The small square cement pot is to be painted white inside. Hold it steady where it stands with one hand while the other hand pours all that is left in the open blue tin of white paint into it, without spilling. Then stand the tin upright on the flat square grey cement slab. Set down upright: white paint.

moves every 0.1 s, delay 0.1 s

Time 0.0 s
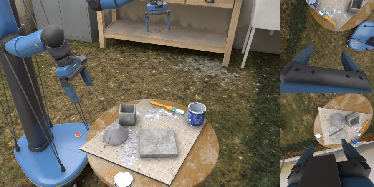C535 R449642451533594495533493594094e368613498 L524627570510599489401511504094e445597593

hold
R501497502498496500500 L501499498499499499500
R503494505495490499500 L504499495499498498500
R504491509492483499500 L507498492498497497500
R506488512490477499500 L509497490497495496500
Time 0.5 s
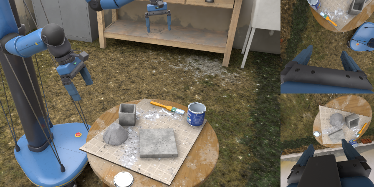C535 R450640452535594494523498597094e368613498 L526626569512599488401513502094e445597593

R507486513488474498500 L511497487496494495500
R507486513487474498500 L513496484495493494500
R508485514487474498500 L514494482494492493500
R508485514487473498500 L515493480493492492500
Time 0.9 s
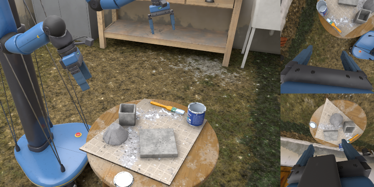C535 R453634458540591491484517597094e366613500 L531625563522596483403521491094e446596592

R507485514486473499500 L515492479492492492500
R507486514486474499500 L515491479492491493500
R507486514486474499500 L515490479491491493500
R508485514486474499500 L514490478490492493500
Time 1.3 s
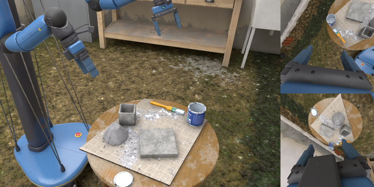C535 R456628464546588489448537577094e365613501 L538621553535591476408529475094e446596590

R508485514485474498500 L513489478490492494500
R508485514485474498500 L513488479490492494500
R507485514484475499500 L512488479490492494500
R508484515484475499500 L510488478489492495500
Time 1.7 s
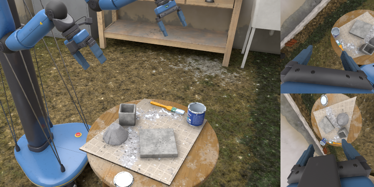C535 R460621471553584489425552540094e365613501 L544616544547582468415533459094e446595587

R508485515484475498500 L510487479489493495500
R508485514483476498500 L509486480489493495500
R507485515483476498500 L508485479488494495500
R507484515483476498500 L508485480488494496500
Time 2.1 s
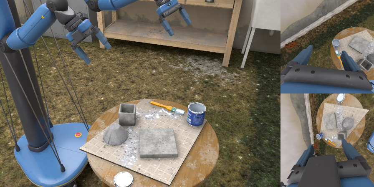C535 R463615477559580488419559495094e365613501 L549610534557572461423531445094e445595585

R508485515482476498500 L507485481488494497500
R508485515482476498500 L506484480487494496500
R508484515482477498500 L506483480487494496500
R508485515481477498500 L505483482487495497500
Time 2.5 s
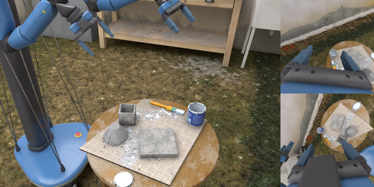C535 R467608484566575490432554451094e366613501 L552604525565561454430523432094e445595583

R507485515481477498500 L504483482487496497500
R507484515481477497500 L504484483487496498500
R508484515480478497500 L503485485488496498500
R508484516480478497500 L502486487490497498500
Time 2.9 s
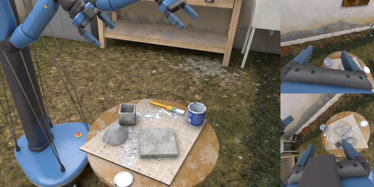C535 R470601491572569493457536417094e368613501 L554596518570548447435511424094e445594581

R507485515480479496500 L501488489491498499500
R507485514481481496500 L501489490492498499500
R506487513484484497500 L500491492494498499500
R505490510487487498500 L500493495495499499500
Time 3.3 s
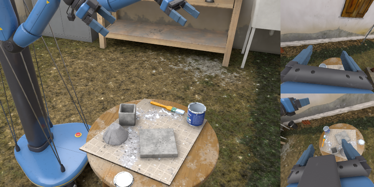C535 R473594497577563496487510401094e370613502 L555591513573540444438502421094e444594580

R503494506492492498500 L500496497
L500499499
hold
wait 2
R499502500 L500501500
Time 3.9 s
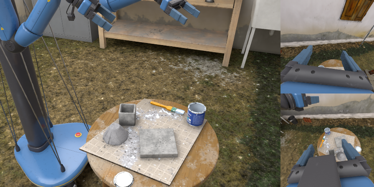C535 R474592500579561498497500400094e371612502 L555590512573538443439500421094e444594579

R500505500e501505500 L500505500e500505500
R500508500e502509500 L500508500e500510500
R500511500e502512500 L500511500e500513500
R500513500e501514500 L500513500e500514500
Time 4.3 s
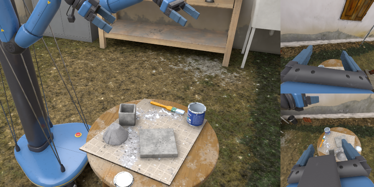C535 R474595500579561498497500400094e371615502 L555592512573538443439500421094e444596579

R500517500e501517500 L500517500e500518500
R500520500e500520500 L500520500e500520500
R500523500e499521500 L500522500e499521500
R500525500e496521500 L500525500e498522501
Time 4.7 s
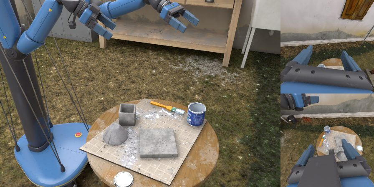C535 R474602499579561498497500400094e371622502 L555600512573538443439500421094e444604579

R499524500e496521500 L499525500e498522501
R499521500e500521500 L499521500e499521500
R500520500e501521500 L500520500e500521500
R500520500e501521500 L500520500e500521500
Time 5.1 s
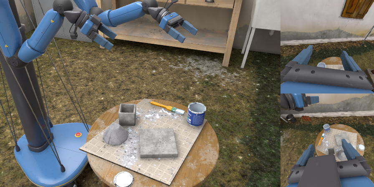C535 R474613499579561498497500400094e370632502 L555611511573538443439500421094e444613580

R500522500e500521500 L500521501e499521500
R500522500e499521500 L500521501e499521500
R499520500e501520500 L500520500e500520500
R499519500e501520500 L500520500e500520500
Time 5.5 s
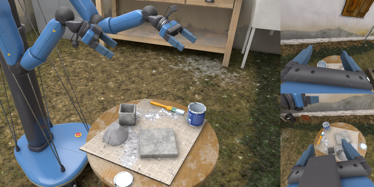C535 R474623499579561498497500400094e369641502 L555620512573538443439500421094e444623580

R500519500e502520500 L499519500e500520500
R500520500e501520500 L499520500e499521500
R500520500e501520500 L500520500e500520500
R500519500e501520500 L500519500e500520500
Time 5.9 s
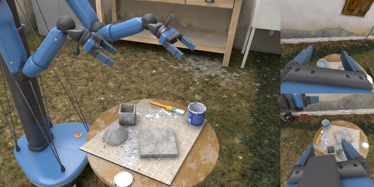C535 R474631499579561498497500400094e370650502 L555629512573538443439500421094e444632580

R500521500e500520500 L500520500e500520500
R499521501e500520500 L500520500e500521500
R499519501e501521500 L500520500e500521500
R500520500e501521500 L500520500e500521500
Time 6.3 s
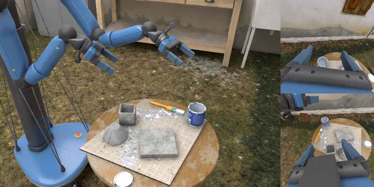C535 R474641499579561498497500400094e369659502 L555639512573538443439500421094e444641580

R500521500e501521500 L500520500e500521500
R500521500e500521500 L500521500e499521500
R500520500e501520500 L500520500e499521500
R500521500e500520500 L499521500e499521500
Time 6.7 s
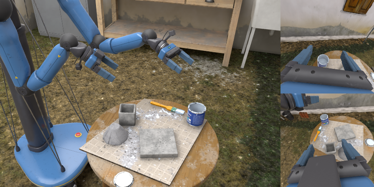C535 R474650500579561498497500400094e370669502 L555648512573537443439500421094e444650580

R500520500e500520500 L499520500e499520500
R499520500e500520500 L500520500e499520500
R499519500e501520500 L500519500e500520500
R500520500e501520500 L500519500e500520500
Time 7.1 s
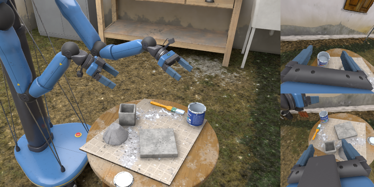C535 R474659500579561498497500400094e370678502 L555657512573537443439500421094e444660580

R500520500e501520500 L500520500e500520500
R500520500e501520500 L500520500e500521500
R500521500e500521500 L500521500e499521500
R500520500e501521500 L500520500e500521500
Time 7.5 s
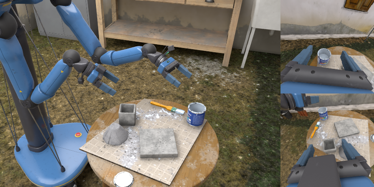C535 R474668499579561498497500400094e370687502 L555666511573538443439500421094e444669580

R499521500e500521500 L500521500e499521500
R500520500e500521500 L500520501e499521500
R500520500e500520500 L499520501e499521500
R500520500e501520500 L500520500e500520500
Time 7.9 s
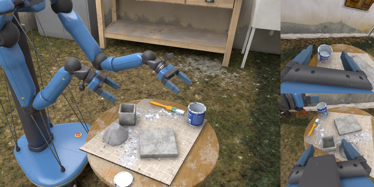C535 R474678499579561498497500400094e370696502 L555675512573538443439500421094e444678580

R500521500e500520500 L500520500e500520500
R500520500e501520500 L500519500e500520500
R499517500e503520500 L500517500e500520500
R499513500e506520500 L500514500e501520499
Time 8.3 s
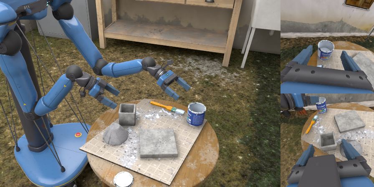C535 R474687499579561498497500400094e370705502 L555684512573538443439500421094e444687580

R500510500e505515500 L500511500e501515499
R500508500e502509500 L500507500e500509500
R500505500e499504500 L499504500
L499502500
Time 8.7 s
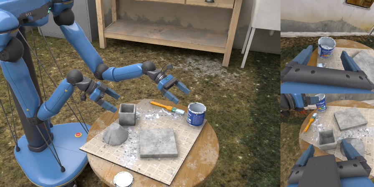C535 R474692499579561498497500400094e372712502 L555689512573537443439500421094e444694579

hold
hold
R498504501 L502507499
R495508501 L504513498500499500500
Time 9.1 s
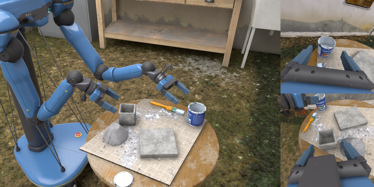C535 R474692499579561498497500400094e371712502 L555690512573537443439500421094e444694579

R494512501499500500500 L506518496
R495513501 L507521494
R498511501 L507517494
R500508500500500501500 L507510495
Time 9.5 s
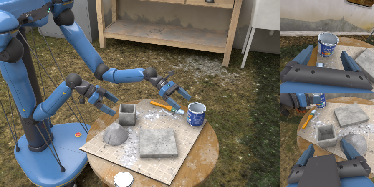C535 R472697500579561497497499400094e365713502 L558698509574538444440500420094e445693579

R501504500 L504504497
hold
hold
hold
R506505500 L507504495
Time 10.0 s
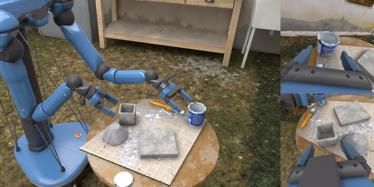C535 R472699500578562497497499400094e364713502 L559700508574537444439500420094e446692578

R514511499 L515508489499500500500
R520515499501500499500 L520510484
R521516499 L522511482
R519515499 L520510483
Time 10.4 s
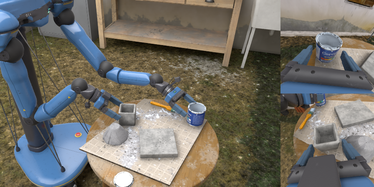C535 R479704500579561497497500400094e366713502 L566704503574537444439500420094e451687575

R517513499 L517509486
R513510499 L513507490
R508507499 L509504494
R504503500 L505502497
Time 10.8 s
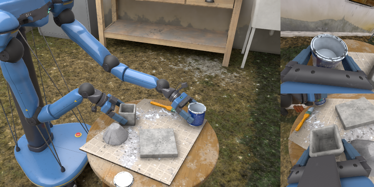C535 R486709499579561497497500400094e370713502 L573708497574537444439500420094e460674569

hold
hold
R500500500500500500460 L500499500500500500460
R500500500500500500460 L500500500500500501460
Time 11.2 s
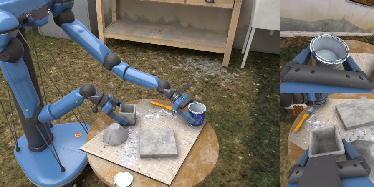C535 R487710499579561497497500400094e370713502 L574708497574537444439500420094e462671568

R500499500500500500460 L500500500500500500460
R500499500500500500460 L500499501500500500460
R500499500500500500490 L499500500500500500490
R500499500500500500490 L500499500500500500490
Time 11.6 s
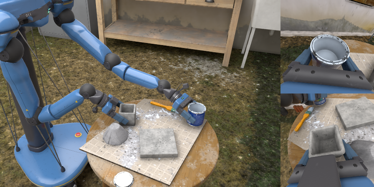C535 R487710499579561497497500400084e370713502 L574708497574537444439499420087e462671568

R499499500500500500490 L500499500500500500490
hold
hold
R500499500
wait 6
L498489500
L496479500500501500500
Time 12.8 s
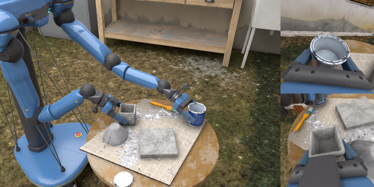C535 R487710499579561498497500400084e370713502 L574708497574537444439499420087e462671568

R499498500 L489471499500504500500
L481466498500508500500
L476470496500514500500
L473477495500518499500
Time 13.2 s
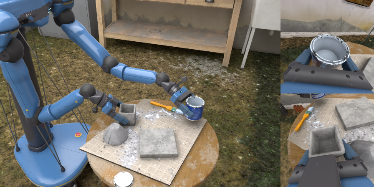C535 R487710499579562498497500400084e370713502 L570696496570538439435499424087e458677570

L472482495500519499500
L471486496500520500500
L470487496500520499500
L469489496501520497500
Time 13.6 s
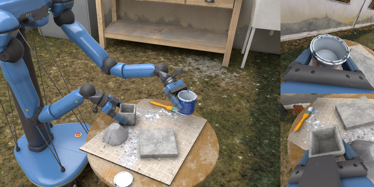C535 R487710499579562497497500400084e370713502 L558688494551538423417500445087e457681574

L469491496502519495500
L469493497502518493500
L470494497502517491500
L470494497502517490500
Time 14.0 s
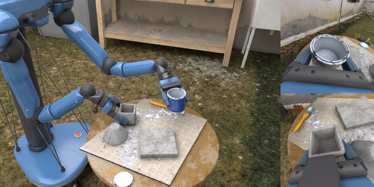C535 R487710499579562497497500400084e370713502 L544685493530538413405508470087e456683576

L469495497501516489500
L469496497500516489500
L469497497500517490500
L469497497500517490500
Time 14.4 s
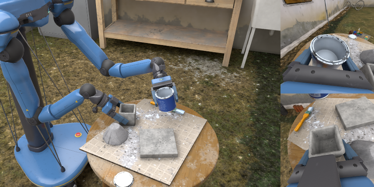C535 R487710499579562497497500400084e371713502 L531683491515536408403524494087e453686577

L468497497499516489500
L468497497498515489500
L466498497497514489500
L465499497497512490500
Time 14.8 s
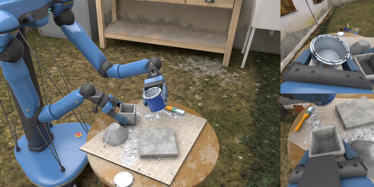C535 R487710499579562498497500400084e371713502 L517682490498535406410539517087e451688578

L470499498498507494500
L479499499499503497500
L488499500
L496499500500501500500
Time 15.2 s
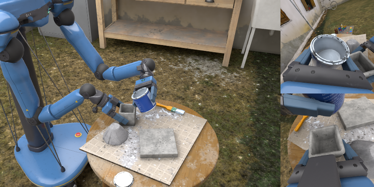C535 R487710499579562498497500400084e371713502 L505682489491533406417549525087e445693578

hold
L500499500
hold
hold
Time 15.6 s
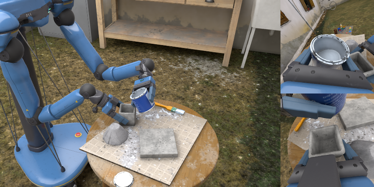C535 R487710499579562497497500400084e371713502 L504682489490533406417549526087e445693578

hold
hold
hold
hold
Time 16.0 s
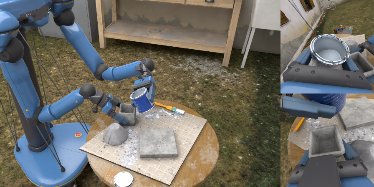C535 R487710499579562497497500400084e371713502 L504682489490533406417549526087e445693578

hold
hold
hold
L499499500499500499500
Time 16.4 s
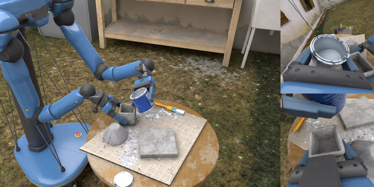C535 R487710499579562497497500400084e370713502 L504682489490533406417549526087e445693578

L499500500498500496500
L500501500497500492500
L500502500496500487500
L499502501495500484500
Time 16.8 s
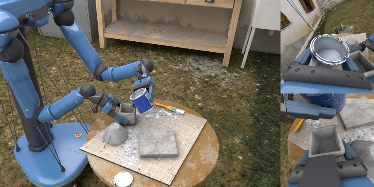C535 R487710499579562498497500400084e370713502 L504683488492531405420555525087e443694579

L498501501494500483500
L498499501494500484500
L499499501494500485500
L499497500495500487500
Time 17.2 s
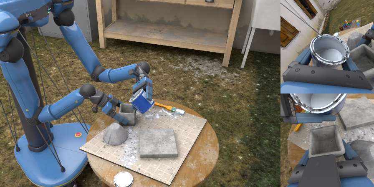C535 R487710499579562497497500400084e370713502 L504684489499525403437575520087e439698581

L498497500496500489500
L498497501496500489500
L498498501497500490500
L497498501497500491500
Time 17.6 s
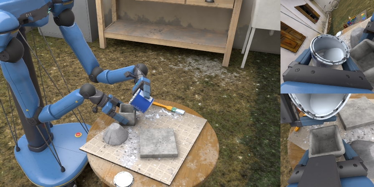C535 R487710499579562498497500400084e370713502 L503683489503518402452586515087e436700582

L498497501497500491500
L498498501497500490500
L497498501496500490500
L496498501496500491500
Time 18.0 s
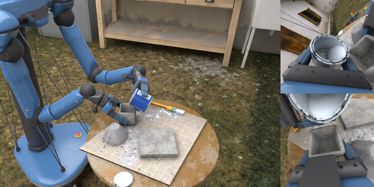C535 R487710499579562498497500400084e370713502 L503682489505514401465593511087e433702583

L497497501497500491500
L497497501497500491500
L496498501497500491500
L496498501497500490500
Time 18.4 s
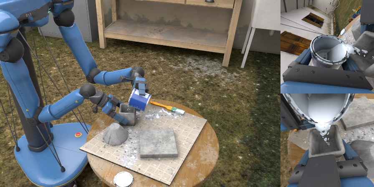C535 R487710499579562497497500400084e370713502 L501681489507508401479598506087e431703585

L496497502497500490500
L496498502497500491500
L496498501496500491500
L496497501496500491500
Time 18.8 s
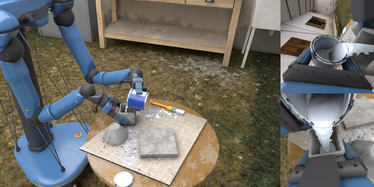C535 R487710499579562497497500400084e370713502 L500681490508502400493600502086e429704586

L495497502497500490500
L495496502497500489500
L494496502496500489500
L493496502496500488500
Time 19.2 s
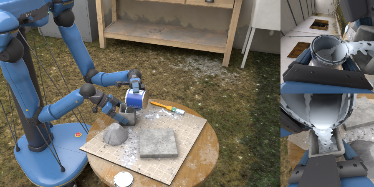C535 R487710499579562497497500400084e370713502 L498680491508496400509600497086e427705587

L493496502496500487500
L492496502495500486500
L492497503495500486500
L492497503495500486500
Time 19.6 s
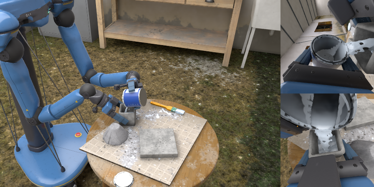C535 R487710499579562497497500400084e370713502 L495678491506488401529595491086e424706588

L492497503495500486500
L492497503496500487500
L493498502497500490500
L495499501497500493500
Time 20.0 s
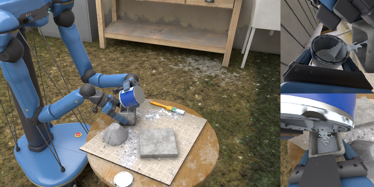C535 R487710499579562497497500400084e370713502 L492677493503481402548586485086e422707589

L497499501498500496500
hold
hold
hold
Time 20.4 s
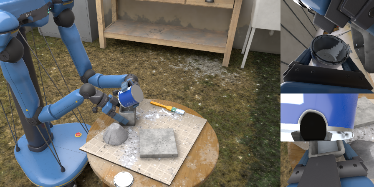C535 R487710499579562497497500400084e370713502 L490677493502478402554582482086e422708589

hold
hold
hold
hold
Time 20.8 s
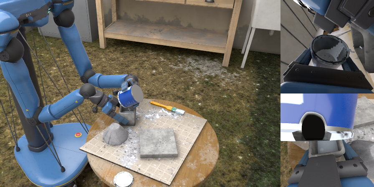C535 R487710499579562497497500400084e370713502 L490677493502478402554582483086e422708589

hold
hold
hold
hold
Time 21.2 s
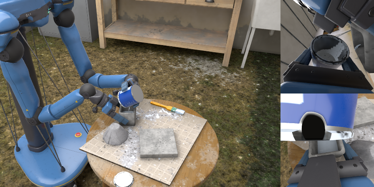C535 R487710499579562497497500400084e370713502 L490677493502478402554582483086e422707589

hold
hold
hold
hold
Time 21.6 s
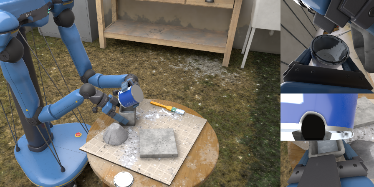C535 R487710499579562497497500400084e370713502 L490677493502478402554582483086e422707589

hold
hold
hold
hold
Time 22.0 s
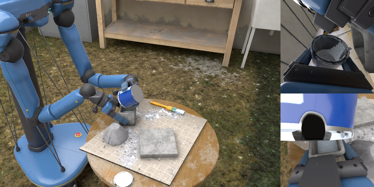C535 R487710499579562497497500400084e370713502 L490677493502478402554582483086e422707589

hold
hold
hold
hold
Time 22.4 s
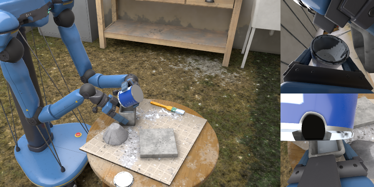C535 R487710499579562497497500400084e370713502 L490677493502478402554582483086e422708589

hold
hold
hold
hold
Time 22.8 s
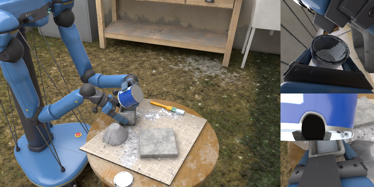C535 R487710499579562497497500400084e370713502 L490677493502478402554582483086e422708589

hold
hold
hold
hold
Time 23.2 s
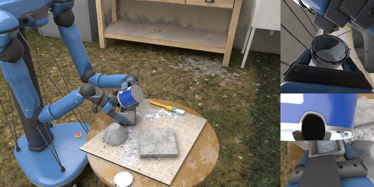C535 R487710499579562497497500400084e370713502 L490677493502478402554582483086e422707589

hold
hold
hold
hold
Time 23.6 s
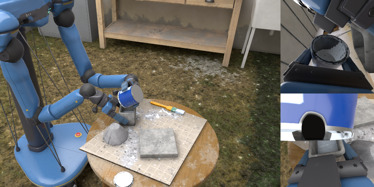C535 R487710499579562497497500400084e370713502 L490677493502478402554582483086e422707589

hold
hold
hold
hold
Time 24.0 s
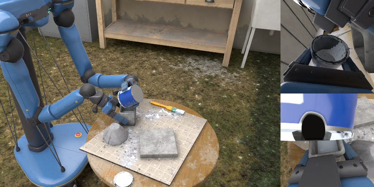C535 R487710499579562497497500400084e370713502 L490677493502478402554582483086e422707589

hold
hold
hold
hold
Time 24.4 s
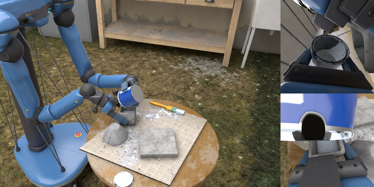C535 R487710499579562497497500400084e370713502 L490677493502478402554582483086e422707589

hold
hold
hold
hold
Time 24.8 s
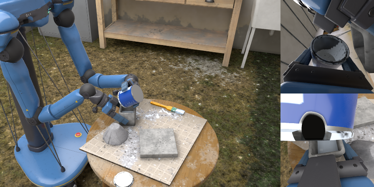C535 R487710499579562497497500400084e370713502 L490677493502478402554582483086e422707589

L500500500
L502500499501500503500
L504500499503500508500
L506501498505501513500
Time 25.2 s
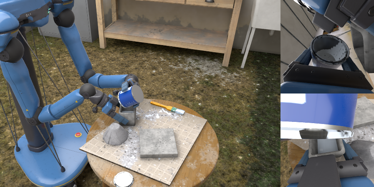C535 R487710499579562497497500400084e370713502 L491677493502479402552584483086e422707589

L509502497506501516500
L510503497506500519500
L511503497507499522500
L511504496508499523500
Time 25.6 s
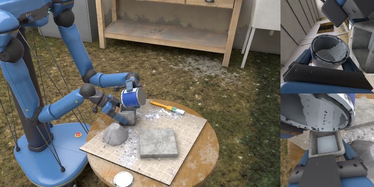C535 R487710499579562497497500400084e370713502 L495679491506488401530595490086e424706588

L512505496509499524500
L512505494508497525500
L512504492508495526500
L513503489507493525500
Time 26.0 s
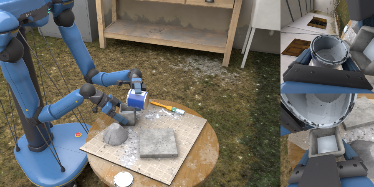C535 R487710499579562497497500400084e370713502 L500681489510503401493600502086e428704586

L513503487506491525500
L514502484505489526500
L514502481504489526500
L515502477503488526500
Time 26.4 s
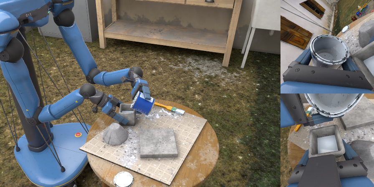C535 R487710499579562497497500400084e370713502 L507683483519517403455589507086e433701581

L515502473502488527500
L516499472501488527500
L515498472500488527500
L513506473498489527500
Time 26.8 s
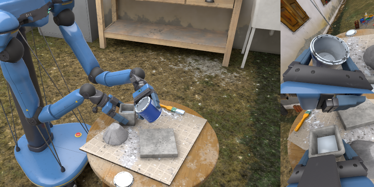C535 R487710499579562498497500400084e370713502 L514684472526529408422563498086e439694571

L512514475497489527500
L510518478496489526500
L509519482496490524500
L508520485496491521500
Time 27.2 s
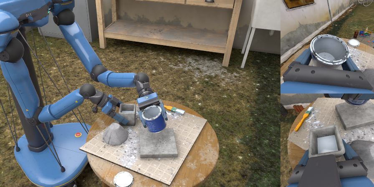C535 R487710499579562498497500400084e370713502 L520689461527536411405526481086e444686563

L506520487496493518500
L504519491497495511500
L502517496
L501513499
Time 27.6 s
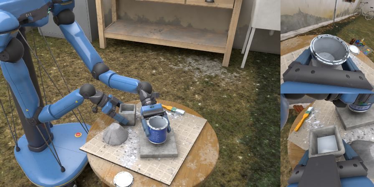C535 R487710499579562498497500400084e370713502 L523698455527538412404500470086e447681559

L500508500
hold
hold
hold
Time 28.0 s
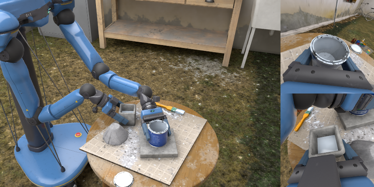C535 R487710499579562497497500400084e370713502 L523702454528538412405500470086e447681559

L499501500500500500500
hold
hold
hold
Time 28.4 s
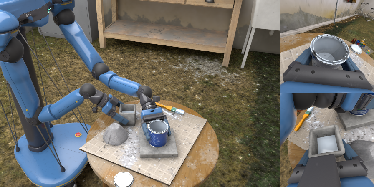C535 R487710499579562497497500400084e370713502 L523702454528538412405499470086e447681559

hold
hold
L500499500
hold
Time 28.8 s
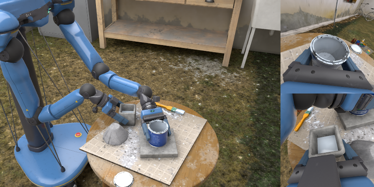C535 R487710499579562497497500400084e370713502 L523702454528538412405499470086e447681559

hold
hold
hold
hold
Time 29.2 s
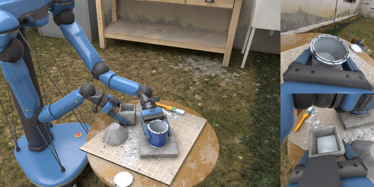C535 R487710499579562498497500400084e370713502 L523702454528538412405499470086e447681559

hold
hold
hold
R500499500500500499510 L499499500500500500510
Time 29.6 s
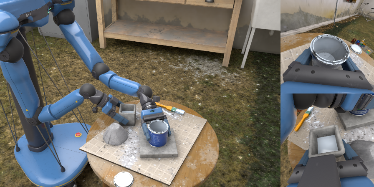C535 R487710499579562498497500400084e370713502 L523702454528538412405499470086e447681559

hold
R499498501500500500500
hold
hold
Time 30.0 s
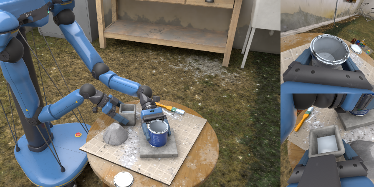C535 R487710499579561497497500400084e370713502 L523702454528538412405499470087e447681559

R499501500
R498500500 L500499503
R494496500 L498497509
R489491500 L495494517
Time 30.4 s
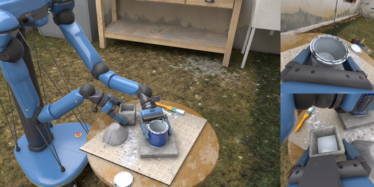C535 R486709499579561498497500400094e370713502 L523701455528538412405499470094e447681559

R484486501 L491489526
R480482501 L490482530
R479477501 L491475531
R482473501 L492469527
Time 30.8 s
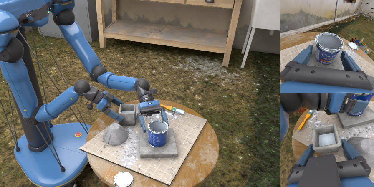C535 R480704500579561498497500400094e367713502 L520697465528538412405499470094e442689566

R488472501 L494465518
R494474500 L497466510
R497480500 L499471504
R499487500 L500481501
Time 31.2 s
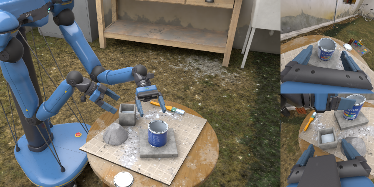C535 R474692500579561498497500400094e371713502 L517682474528538412405499470094e442692570

R500494500 L500491500
hold
hold
hold
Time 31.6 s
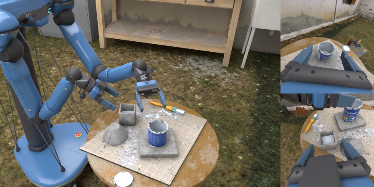C535 R474688500579561498497500400094e374712502 L517677474528538412405499470094e443690569

hold
hold
hold
hold
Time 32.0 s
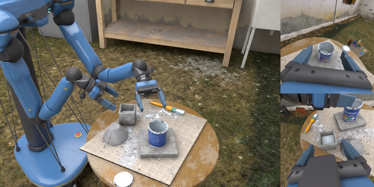C535 R474689500579561498497500400094e374712502 L517677474528538412405499470094e443690569

hold
hold
hold
hold
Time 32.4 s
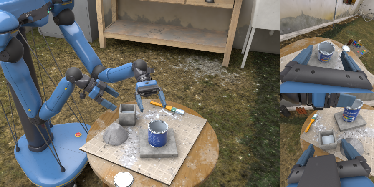C535 R474689500579561498497500400094e374712502 L517677474528538412405499470094e443690569

hold
hold
hold
hold
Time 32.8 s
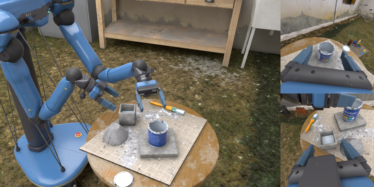C535 R474689500579561498497500400094e374712502 L517677474528538412405499470094e443690569

hold
hold
hold
hold
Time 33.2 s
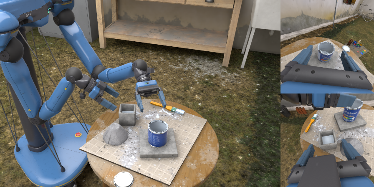C535 R474689500579561498497500400094e374712502 L517677474528538412405499470094e443690569

done
